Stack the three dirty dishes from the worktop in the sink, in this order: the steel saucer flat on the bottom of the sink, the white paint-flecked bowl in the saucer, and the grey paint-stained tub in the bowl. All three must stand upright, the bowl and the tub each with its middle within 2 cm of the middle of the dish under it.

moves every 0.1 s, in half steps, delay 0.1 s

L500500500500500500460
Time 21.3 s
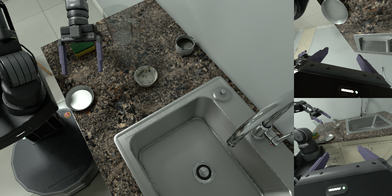C561 R370652266568549554563499422110e266590284 L435653357505550414600497504110e348616428

L498502501501502498460
L497506503504508491460
L493512506507512486460
L492518508507516481460
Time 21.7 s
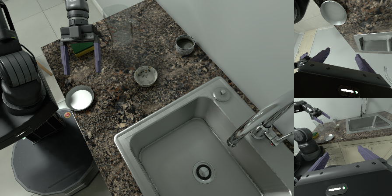C561 R370653266568549554563499422110e266590284 L435654358504552414600492500093e348616428

L488520508508520477460
L488522509510520477460
L489522511512522474460
L489524511512524474460e502522514
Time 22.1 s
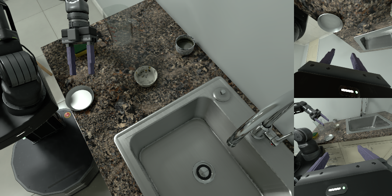C561 R370653266568549554563499422110e266590284 L433659360501557418596476485057e348619430

L489524511512524474465e499508504
L489522511510524477500e496492495
L489522511510524477500e499496498
L489522513510524477500e496492495
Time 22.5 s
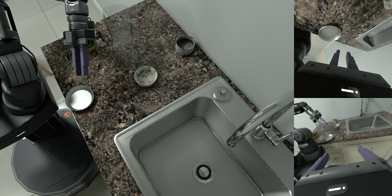C561 R370653266568549554563499422110e266590284 L430664362498563423585460465021e348621431

L489522513510524477500e496482486
L489522513510526477500e496480486
L491520513510526477500e498492494
L492520515508526477500e499498498
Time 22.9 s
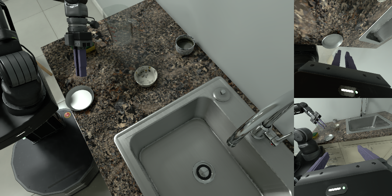C561 R370652266568549554563499422110e266590284 L428669365496569428567449447018e347619429

L492520515509528479500e500490494
L492520515509528479500e500476484
L492518515509528479500e496478485
L492518517509526479500e496480486
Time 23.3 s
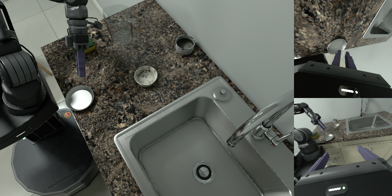C561 R370653266568549554563499422110e266590284 L426673369494574434545443431018e347616428

L492518517509528479500e498480484
L492518517507528479500e500482485
L494518516507528481500e501484487
L494518516507528481500e503482487
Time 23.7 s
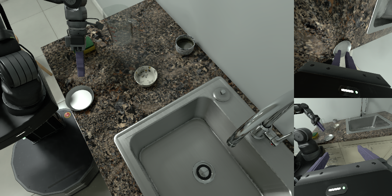C561 R370652266568549554563499422110e266590284 L424678373492579439520442421018e347612425

L493516514506526484500e502482485
L495512514507524486500e500482485
L497510511505520488500e500484485
L498508509504516491500e497488490
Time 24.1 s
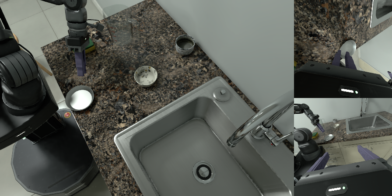C561 R370653266568549554563499422110e266590284 L423681376491583445497445417018e347609421

L498506507504510493500e497490490
L499504504503508495500e497488490
L499502502501506496500
L501502502
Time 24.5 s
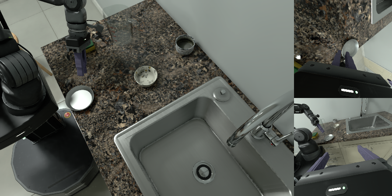C561 R370653266568549554563499422110e266590284 L423682377491585447487447416018e347606419

hold
hold
hold
L498512492
L496524485
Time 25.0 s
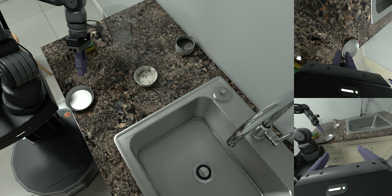C561 R370653266568549554563499422110e266590284 L423683377491585447486447417018e347606419

L494532479502502499500
L496536476
L496534478
L497528482
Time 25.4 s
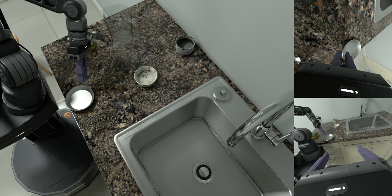C561 R370653266568549554563499422110e266590284 L422689373491585448485447416018e349605419

L498520486
L497514490
L498510494
L499506496
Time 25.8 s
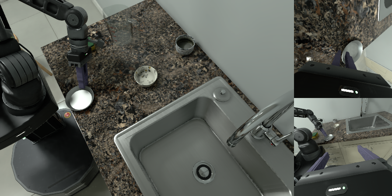C561 R370653266568549554563499422110e266590284 L421694370491585448485447416018e351605420

hold
L499502498
hold
hold
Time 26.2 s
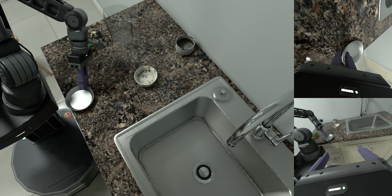C561 R370653266568549554563499422110e266590284 L421696369491585448485447416018e351605420

hold
L500498500500500500482
hold
hold
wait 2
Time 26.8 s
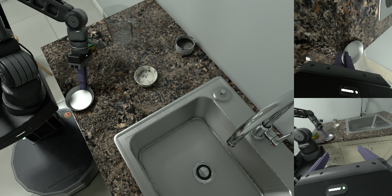C561 R370653266568549554563499422110e266590284 L421696369491585448485447416006e351605420

hold
hold
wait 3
L503490497500494500500
L511476495500488500500
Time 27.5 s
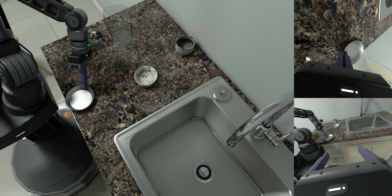C561 R370653266568549554563499422110e266590284 L421696369491585448485448416003e351605420

L520466488500480500500
L531460483498476501500
L543460476498470501500
L556464468498466499500
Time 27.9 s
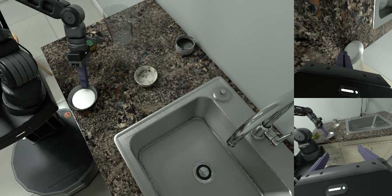C561 R370653266568549554563499422110e266590284 L426689367498585448497448415003e349603417

L565476464499464498500
L568486461499462498500
L568494461498462499500
L568498461498462499500
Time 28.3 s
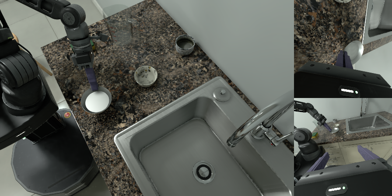C561 R370653266568549554563499422110e266590284 L439683359512585450520448417003e354597412

L568498461499462498500
L568498461499464498500
L568498461498464499500
L569500465500462500500
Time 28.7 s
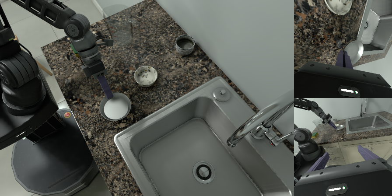C561 R370653266568549554563499422110e266590284 L455683350526585455543448426003e364590404

L569498465500462500500
L569498463499464498500
L567498463499464498500
L567498463499462498500
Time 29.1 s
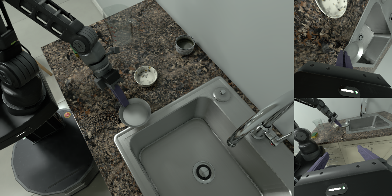C561 R370653266568549554563499422110e266590284 L470683342537586464562448441003e375584393

L567498463499462498500
L567498463499464498500
L565500464499464498500
L563500464499464498500
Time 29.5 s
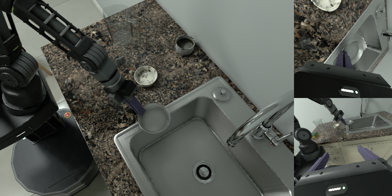C561 R370653266568549554563499422110e266590284 L485683333546586477576449461003e388582380

L565500466499464498500
L567500465499462498500
L566506468499462496500
L564512470499462496500
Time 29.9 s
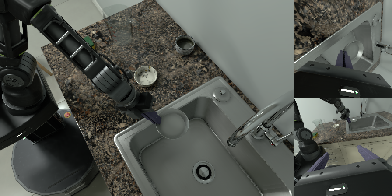C561 R370653266568549554563499422110e266590284 L499684325550586490584449484003e405587376

L561522473501462498500
L560532475501466498500
L562550477499478498500
L561568481499488498500
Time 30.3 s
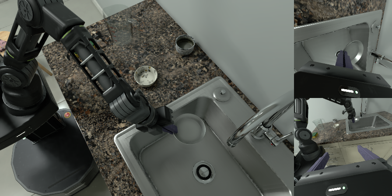C561 R370653266568549554563499422110e266590284 L514689318552585505585448508003e424599372

L555582487
L545590492
L533592499
L524588504e527544468
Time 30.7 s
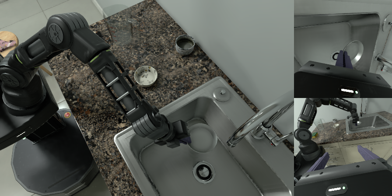C561 R370653266568549554563499422110e266590284 L526707314551586508584448513003e437613365

L520574505e513530457
L516560504e507524457
L509544504e506520467
L507532504e506518478
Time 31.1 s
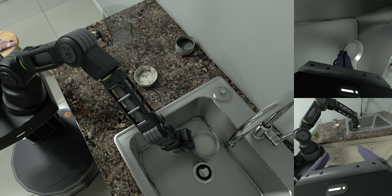C561 R370653266568549554563499422110e266590284 L531725315552585507584448513003e441621357

L503516503
hold
hold
hold
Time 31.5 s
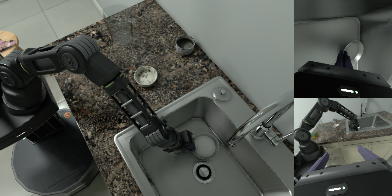C561 R370653266568549554563499422110e266590284 L532729315552585507584448513003e442624354

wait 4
L496496501
hold
hold
L501496502
L501504502
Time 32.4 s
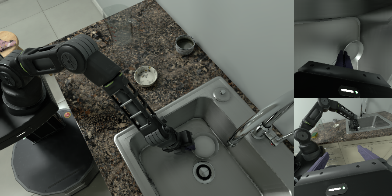C561 R370653266568549554563499422110e266590284 L532729315552585507584448512003e442623354

L498516501e503510487
L498526501500500500500e503514481
L498530501e507518481
L500526500500500500500e505516486
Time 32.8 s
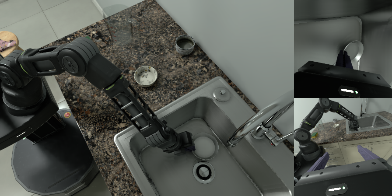C561 R370653266568549554563499422110e266590284 L532733315552585508584448513003e442625352

L500520500e505514488
L498510501500500500500e502508493
Le501504498
hold
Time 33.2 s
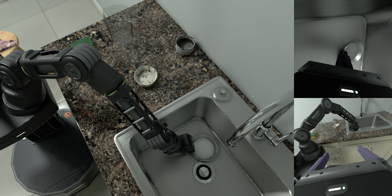C561 R370653266568549554563499422110e266590284 L532738315551586508585448512003e443628350

hold
hold
L498498501500500500511
hold
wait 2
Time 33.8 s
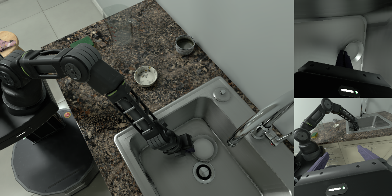C561 R370653266568549554563499422110e266590284 L532738315551586508585448512003e443628350

hold
hold
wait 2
L494476500500500500540
L487452499500502500540
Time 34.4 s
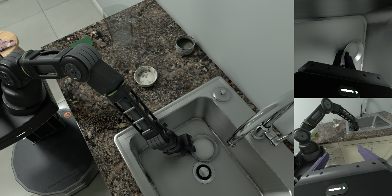C561 R370653266568549554563499422110e266590284 L532738315551586508585448512014e443628350

R496498501 L485432498504510501540
L485422500511518501540
L487412499517524502540
L487408499519530503540
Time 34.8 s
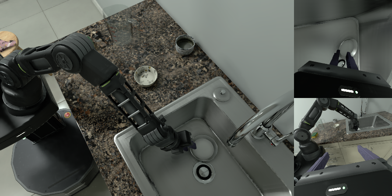C561 R370653266568549554563499422110e266590284 L530725315551586507586448504030e439619353

L488404501519532503540
L487404506519530503540
L481408513519530503540
L475412521519532503540
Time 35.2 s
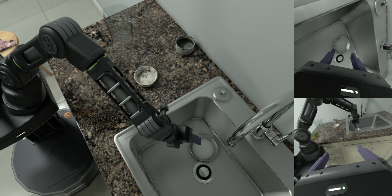C561 R370653266568549554563499422110e266590284 L527704315552585508584451476066e433608358

L468418536519532503535
L462428550519532501500
L455446562519530501500
L450462569519530503500
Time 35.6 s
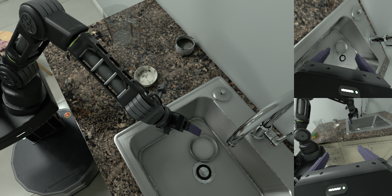C561 R370653266568549554563499422110e266590284 L521686322552585507575458450102e423597366

L450476576519530503500
L449488580519532503500
L448496583520532505500
L450500584519530503500
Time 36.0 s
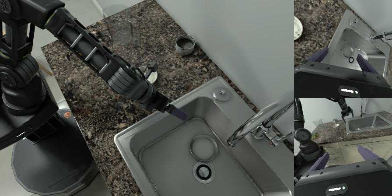C561 R370653266568549554563499422110e266590284 L510681339553584507561468427110e408588375

L450502582519530503500
L450500582519530503500
L449500580519530503500e437484513
L451500578519530503500
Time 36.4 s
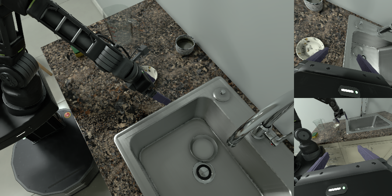C561 R370653266568549554563499422110e266590284 L499681357553584507542481411110e394583381

L457500570518526504500
L464502558513522503500
L469502548511518501500
L475500538511516501500
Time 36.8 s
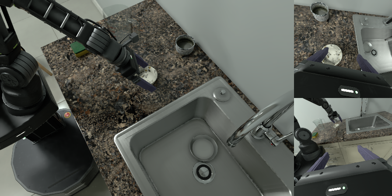C561 R370653266568549554563499422110e266590284 L489681372553584507523493403110e381582384

L483498528509510502500
L489498520504506501500
L493500512502504501500
L496500507502502501500
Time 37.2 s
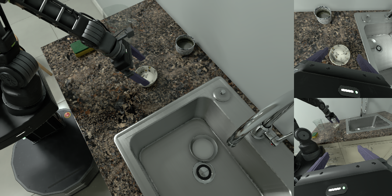C561 R370653266568549554563499422110e266590284 L485681378554584507514499401110e376582386

L497498505
L497498503
hold
hold
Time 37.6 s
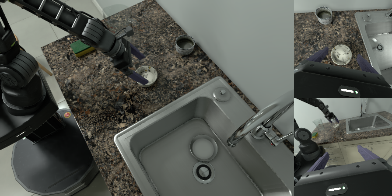C561 R370653266568549554563499422110e266590284 L485681379553584507513500401110e376582387

hold
hold
hold
L500500500
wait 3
L502516501
L509532502500502500500
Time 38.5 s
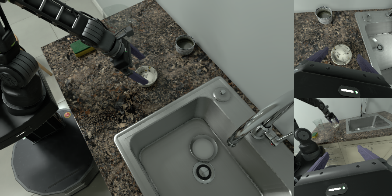C561 R370653266568549554563499422110e266590284 L485682379553584507513500401110e376582386

L511538503
L509536504
L507528502
L504518501499500498500
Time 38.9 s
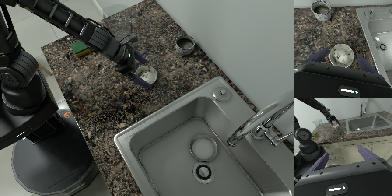C561 R370653266568549554563499422110e266590284 L487690380553585507512500401110e383582384

L502510501
L501506502
L501504502
hold
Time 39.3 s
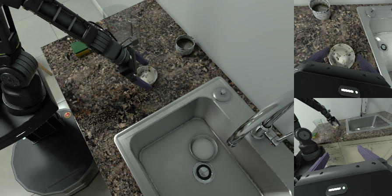C561 R370653266568549554563499422110e266590284 L488693380554584506512500401110e386582383

hold
hold
L498498501500500500492
hold
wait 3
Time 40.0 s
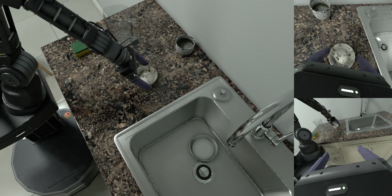C561 R370653266568549554563499422110e266590284 L488693380554584506512500401107e386582383

L500500500500500500492
hold
L498498501500500500492
hold
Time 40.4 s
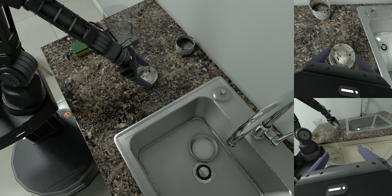C561 R370653266568549554563499422110e266590284 L488693380553584507512500401095e386582383

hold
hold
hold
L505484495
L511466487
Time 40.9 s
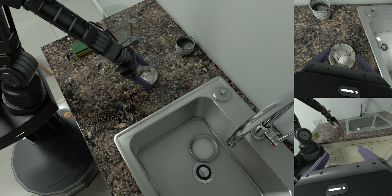C561 R370653266568549554563499422110e266590284 L488693380553584507512500401094e386582383

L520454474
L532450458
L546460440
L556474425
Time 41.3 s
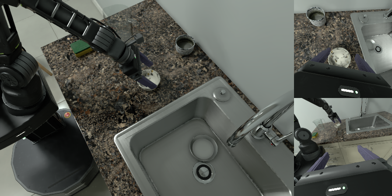C561 R370653266568549554563499422110e266590284 L494683372553584507513500401095e386582384

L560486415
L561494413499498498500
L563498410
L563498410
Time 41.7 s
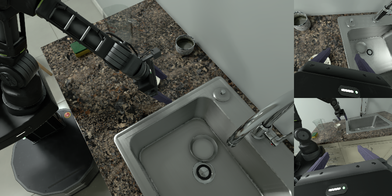C561 R370653266568549554563499422110e266590284 L508680353553584507514500401092e400585379

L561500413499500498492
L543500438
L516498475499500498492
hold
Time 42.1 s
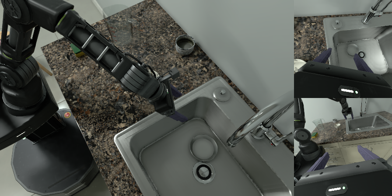C561 R370653266568549554563499422110e266590284 L519681337553584508514500401085e415592372

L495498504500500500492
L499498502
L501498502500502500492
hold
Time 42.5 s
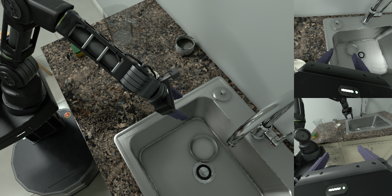C561 R370653266568549554563499422110e266590284 L519681337553584508514500401069e415592372

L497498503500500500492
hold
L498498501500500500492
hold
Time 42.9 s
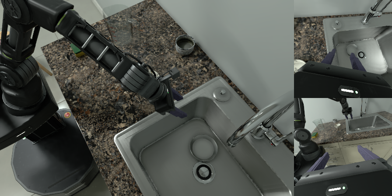C561 R370653266568549554563499422110e266590284 L519681338553584507513500401053e415592372

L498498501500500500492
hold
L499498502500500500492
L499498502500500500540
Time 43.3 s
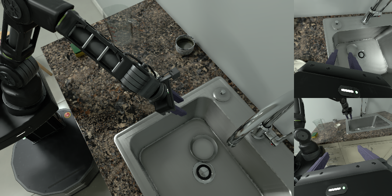C561 R370653266568549554563499422110e266590284 L519681338553584507513500401037e415592372

L496498501500500500540
L496498501500500500540
L498498501500500500540
L499498502500500500540
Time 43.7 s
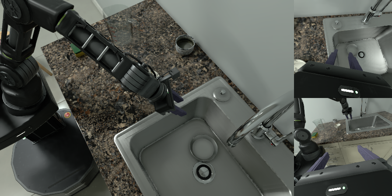C561 R370653266568549554563499422110e266590284 L519681338553584508513500401047e415592372

L499498502499500498540
L498498501499500498540
L498498501500500500540
hold
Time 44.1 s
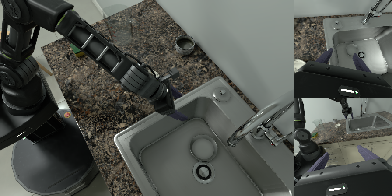C561 R370653266568549554563499422110e266590284 L519681338553584507513500401083e415592372

hold
hold
hold
hold
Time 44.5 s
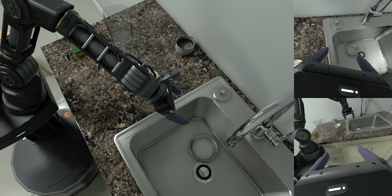C561 R370653266568549554563499422110e266590284 L519681338553584508513500401109e415592372

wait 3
L496496501
hold
hold
L499498502
hold
hold
L491498511
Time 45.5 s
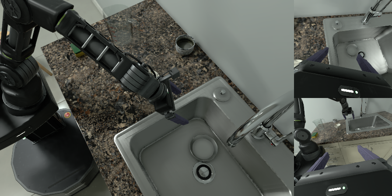C561 R370653266568549554563499422110e266590284 L519681338553584508513500401109e415592372

L478498525
L465498539500502500500
L456498551500504500500
L448498560500504500500
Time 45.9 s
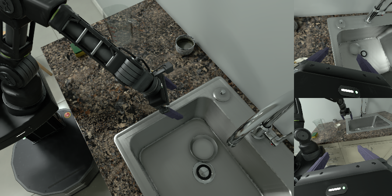C561 R370653266568549554563499422110e266590284 L514681344553584507512500401109e410589375

L440500570498504501500
L438502571498504501500
L440500568500504500500
L446500562
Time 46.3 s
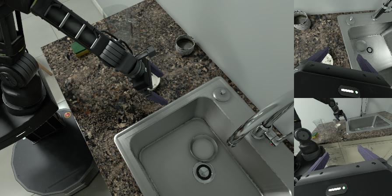C561 R370653266568549554563499422110e266590284 L501681359554584504509500400109e396584381

L455500554500502500500
L463502545
L468500536501502502500
L474500528501502502500
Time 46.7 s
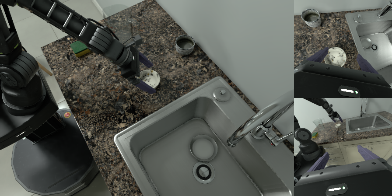C561 R370653266568549554563499422110e266590284 L492681370554584504507500400109e384582385

L482500519
L489500513
L494500508
L495498505
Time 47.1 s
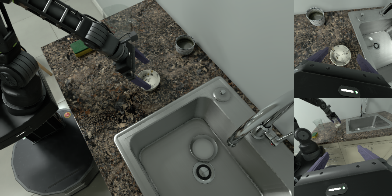C561 R370653266568549554563499422110e266590284 L488681374554584503506500400109e380582386

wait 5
L498500501
hold
hold
L501502502
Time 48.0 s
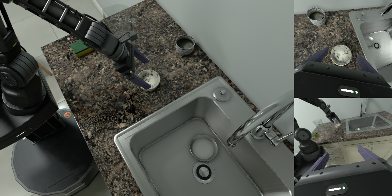C561 R370653266568549554563499422110e266590284 L488681374554584503507500400109e379582387

L502516501500502500500
L505530503
L505536505
L507536502
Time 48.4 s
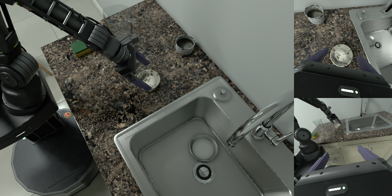C561 R370653266568549554563499422110e266590284 L489686375554584503506500400109e382582386

L507528502
L506518500
L504510501
L500506500
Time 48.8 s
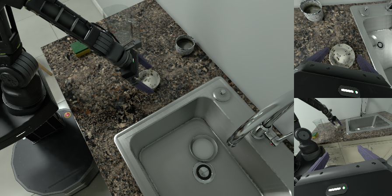C561 R370653266568549554563499422110e266590284 L491692375554584503506500400109e388583384

L498502501
L501500502
hold
hold
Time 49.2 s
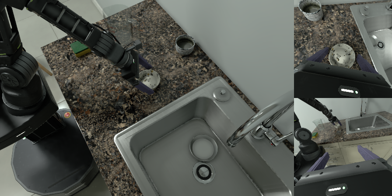C561 R370653266568549554563499422110e266590284 L491693375554584503506500400109e389583383

hold
L498498501500500500492
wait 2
L498500501500500500492
L498500501500500500492
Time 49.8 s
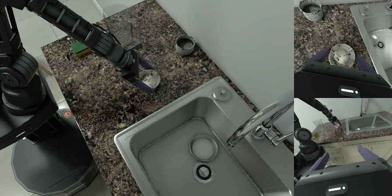C561 R370653266568549554563499422110e266590284 L491693375554584503506500400098e389583384

L498498501500500500492
L498498501500500500492
hold
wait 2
L505484495
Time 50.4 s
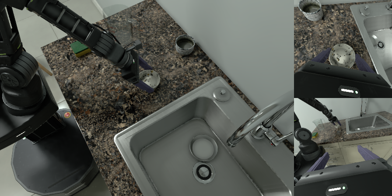C561 R370653266568549554563499422110e266590284 L491693375554584503506500400093e389583383

L511468489
L518456476499498498500
L527450464
L541458445500498500500
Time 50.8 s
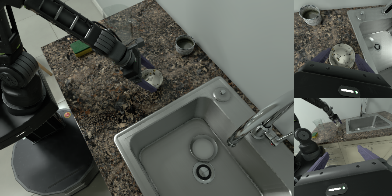C561 R370653266568549554563499422110e266590284 L494686371554584503507500400093e388583384

L553470430500496500500
L559484420
L560492415499498498500
L560496415499496498500
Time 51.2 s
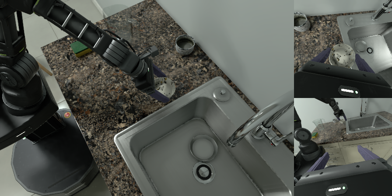C561 R370653266568549554563499422110e266590284 L506681355554584505509500400093e398584380

L560498417
L560500417499498498500
L558506418499498498500
L560518424499498498500
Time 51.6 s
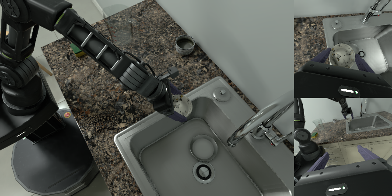C561 R370653266568549554563499422110e266590284 L520681336553584507512500401093e414591373

L562530429499498498500
L560548440499498498500
L555564452
L549578468499500498500
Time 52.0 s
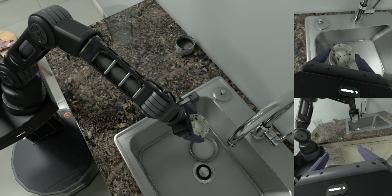C561 R370653266568549554563499422110e266590284 L534690321553584508514500401093e429603361

L543586482e547570473
L534586495
L526580503
L520568505
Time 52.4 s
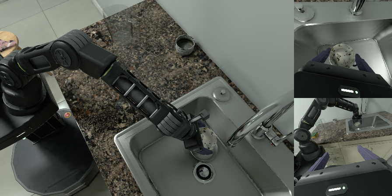C561 R370653266568549554563499422110e266590284 L543710317553584508514500401093e439618354

L516556506
L512544505
L507532504
L502514501
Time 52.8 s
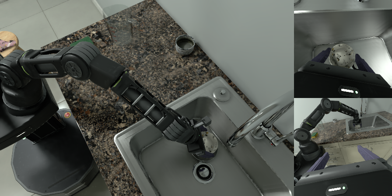C561 R370653266568549554563499422110e266590284 L547722317554584508514500401093e444628351

hold
hold
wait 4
L496496501
hold
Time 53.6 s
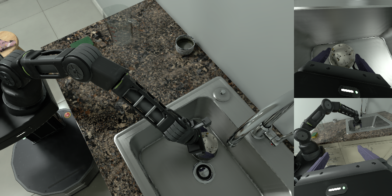C561 R370653266568549554563499422110e266590284 L547723318554584507514500401093e444629351

hold
hold
L498512501
L498528501
L499536502
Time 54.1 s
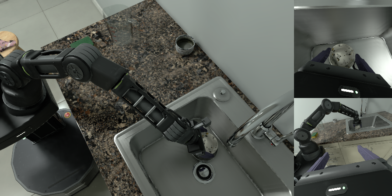C561 R370653266568549554563499422110e266590284 L547724317554584507514500401093e444630351

L499536502
L498530501
L498520501498498501500
L498508501
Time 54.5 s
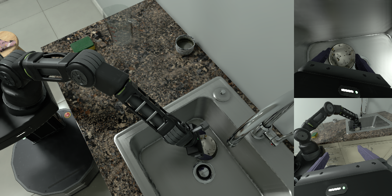C561 R370653266568549554563499422110e266590284 L547733318554584508514500401093e445635349

L498502501500500500500
hold
hold
L498496501500500500517
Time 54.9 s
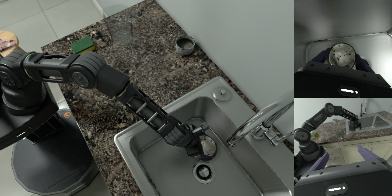C561 R370653266568549554563499422110e266590284 L547734318553584507514500401093e446636349

hold
hold
hold
hold
hold
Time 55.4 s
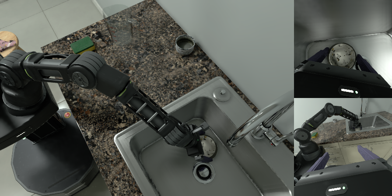C561 R370653266568549554563499422110e266590284 L547734318553584508514500401110e446636349

hold
hold
L498474501
L498448501
L496428501
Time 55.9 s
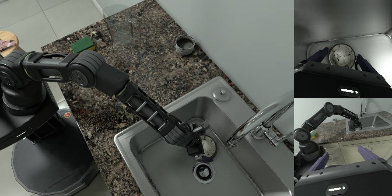C561 R370653266568549554563499422110e266590284 L547730318553584507514500401110e445635349

L497414503500498500500
L499398502500496500500e486458516
L498392507502494499500e484458517
L494394522501494498500
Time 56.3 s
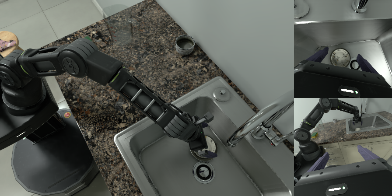C561 R370653266568549554563499422110e266590284 L547711318553584509516500401110e443625352

L490400538499496498500
L488414561500496500500
L485428581500496500500
L480446595500494500500
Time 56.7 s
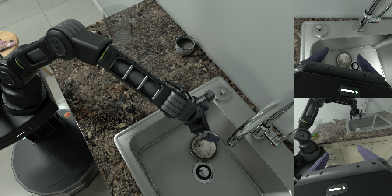C561 R370653266568549554563499422110e266590284 L545691328554583511520500402110e437613359

L478460601502494499500
L479474605502496499500
L477480606500496500500
L477482608500494500500
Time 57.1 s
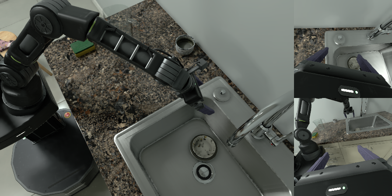C561 R370653266568549554563499422110e266590284 L541683351554583513523500403110e429602369

L477482608
L477484608500496500500
L477484608499494498500
L477482608501494498500
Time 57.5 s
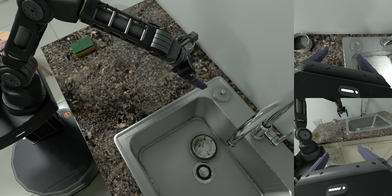C561 R370653266568549554563499422110e266590284 L536680375554583515527500404110e421596377

L477482608502496499500
L477482606500496500500
L478484603500494500500
L480486593
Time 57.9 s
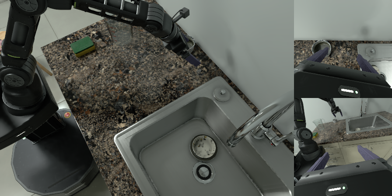C561 R370653266568549554563499422110e266590283 L532676398554582517530500405110e415593382

L482492579502496499500
L487498566
L489502551499498498500
L491508536
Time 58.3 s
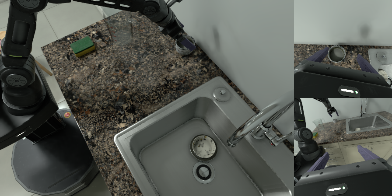C561 R370653266568549554563499422110e266590284 L528675415554582519532500405110e413592384

L493512521
L496510509
L497506503
hold
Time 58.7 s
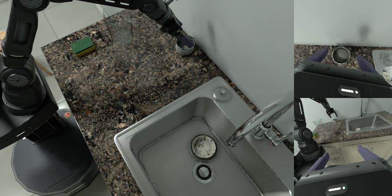C561 R370653266568549554563499422110e266590284 L528678419555582519533500405110e413593386

L498502499
hold
L498498501
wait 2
L501516502
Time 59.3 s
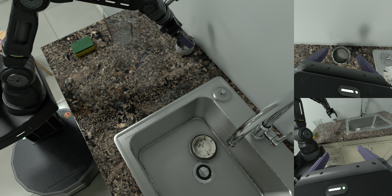C561 R370653266568549554563499422110e266590284 L528678419554582519533500405110e414593386

L505534505
L510542506
L508540506e518518512
L505530505e513516511
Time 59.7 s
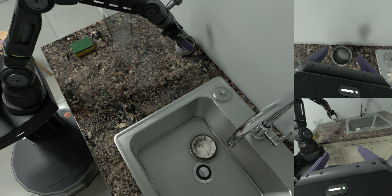C561 R370653266568549554563499422110e266590284 L529685420554582519533500405110e417595387

L501520504e510510506
L501510502e507506502
L500506500e505504503
L500502500
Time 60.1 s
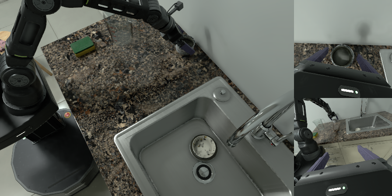C561 R370653266568549554563499422110e266590284 L530690420554582519533500405110e419598388

hold
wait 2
L498498501500500500492
hold
hold
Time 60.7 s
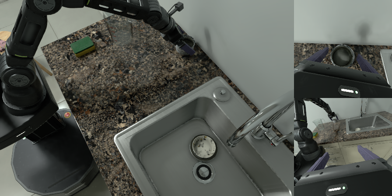C561 R370653266568549554563499422110e266590284 L531691421554582519533500405110e420598388

L498496499500500500492
L498496499500500500492
L498498501500500500492
L496498501500500500492
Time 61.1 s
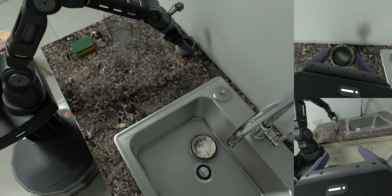C561 R370653266568549554563499422110e266590284 L531691420554582519533500405090e420598388

L496498501500500500492
L498496501500500500492
hold
hold
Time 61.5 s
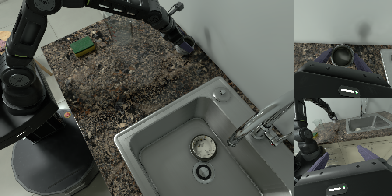C561 R370653266568549554563499422110e266590284 L530691421554582519533500406083e420598388

L498498501500500500492
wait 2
L498482492
L500468484500502500500
L502456468
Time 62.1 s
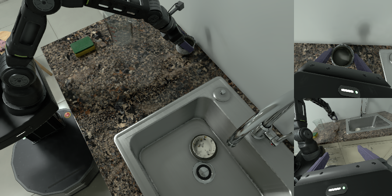C561 R370653266568549554563499422110e266590284 L531688419554582519532500405082e419598388

L503452451500504500500
L505456428500506500500
L508468409500506500500
L508482400500504500500
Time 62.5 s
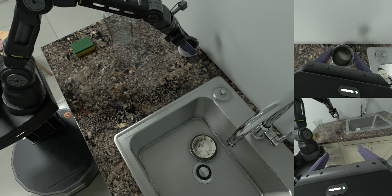C561 R370653266568549554563499422110e266590284 L532679406555582517529500404082e416595385

L509494396500504500500
L509498396499506498500
L507500397500506500500
L509498396500506500500
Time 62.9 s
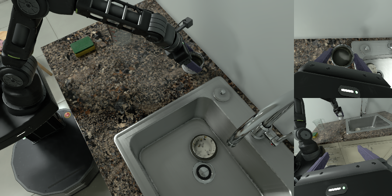C561 R370653266568549554563499422110e266590284 L535678383555582515526500403082e417594380

L509498396499506498500
L509498394499506498500
L507498397500506500500
L509498396498506501500
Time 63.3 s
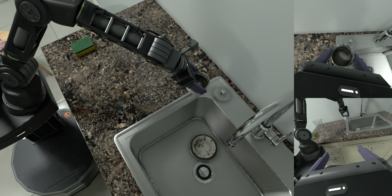C561 R370653266568549554563499422110e266590284 L537678360556582513521501402082e421596375

L509498396498506501500
L510506398499506498500e531528469
L510516400499506498500e534532464
L512534408499506498500e536538457
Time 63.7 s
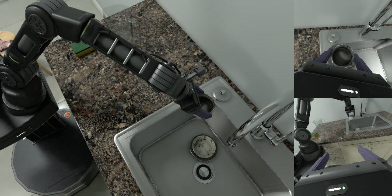C561 R370653266568549554563499422110e266590284 L540680337556582510517500402082e427601367

L514552415499506498500
L516572436
L515582455
L512586474
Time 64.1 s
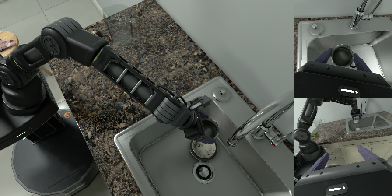C561 R370653266568549554563499422110e266590284 L543694320557582509514500401082e435611358

L509580487
L508570498
L506558500
L503546503500500500500
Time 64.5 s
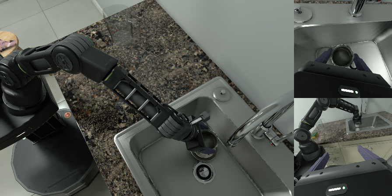C561 R370653266568549554563499422110e266590284 L546711317557582508514500401082e440620352

L501534502
L501516502
hold
hold
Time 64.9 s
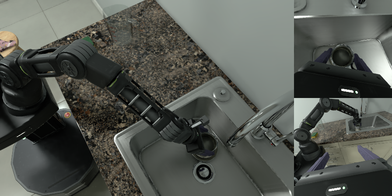C561 R370653266568549554563499422110e266590284 L547717317557582508514500401082e442625350

hold
L499514502
L499532502
L499542502501500502500
L498540501
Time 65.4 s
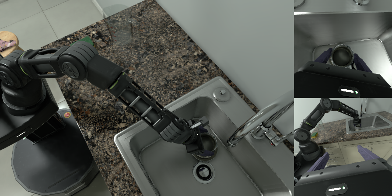C561 R370653266568549554563499422110e266590284 L547721317557582508514500401082e443627350

L499534502
L499522502
L498510501
hold
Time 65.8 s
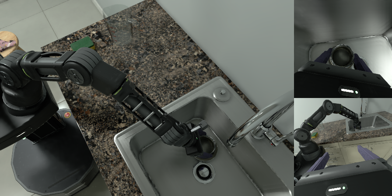C561 R370653266568549554563499422110e266590284 L547729318556582509514500401082e444631348

hold
hold
L497498503500500500528
hold
L498498501
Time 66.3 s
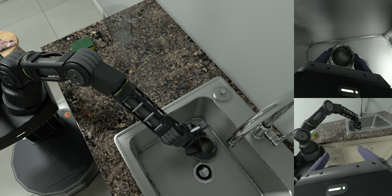C561 R370653266568549554563499422110e266590284 L547730318556582509514501401082e444631348

hold
hold
hold
hold
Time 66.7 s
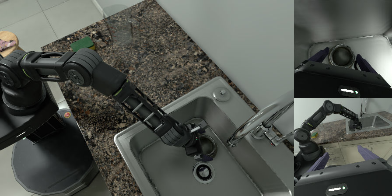C561 R370653266568549554563499422110e266590284 L547730317556582509514501401109e444632348

hold
L498488501
L498472501e499488513
L498454501
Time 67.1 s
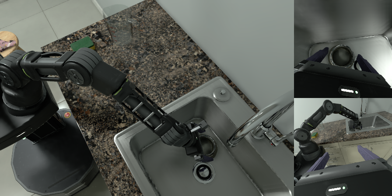C561 R370653266568549554563499422110e266590284 L547728317556582509514501401110e444631348

L499438502
L492426500
L483414498
L472410497
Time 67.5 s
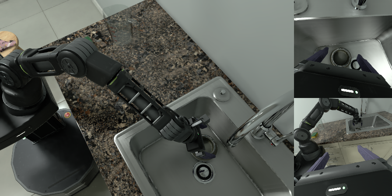C561 R370653266568549554563499422110e266590284 L546714317556582508514500401110e442624352

L464410495
L461418494499500502500
L462426496
L466438497
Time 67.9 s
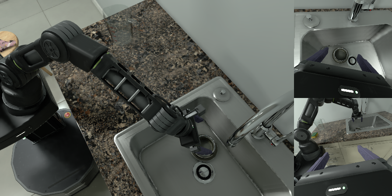C561 R370653266568549554563499422110e266590284 L538695316556583508514500401110e435611355

L472446497
L477456498
L481464497500498500500
L487476499
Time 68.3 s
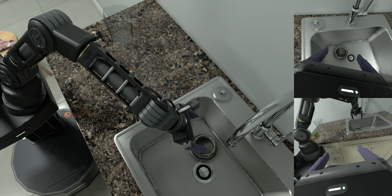C561 R370653266568549554563499422110e266590284 L533685315556583508514500401110e430604358

hold
hold
L498498501
hold
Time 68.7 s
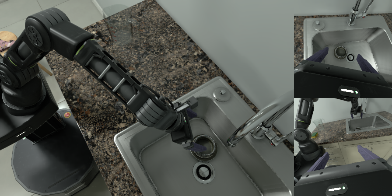C561 R370653266568549554563499422110e266590284 L532683315556583508515500401110e428603358

hold
hold
hold
hold
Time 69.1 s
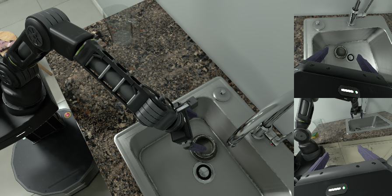C561 R370653266568549554563499422110e266590284 L532682315556583508515500401110e428603358

hold
hold
hold
hold
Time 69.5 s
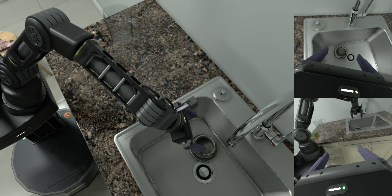C561 R370653266568549554563499422110e266590284 L532682315556583508515500401110e428603358

done
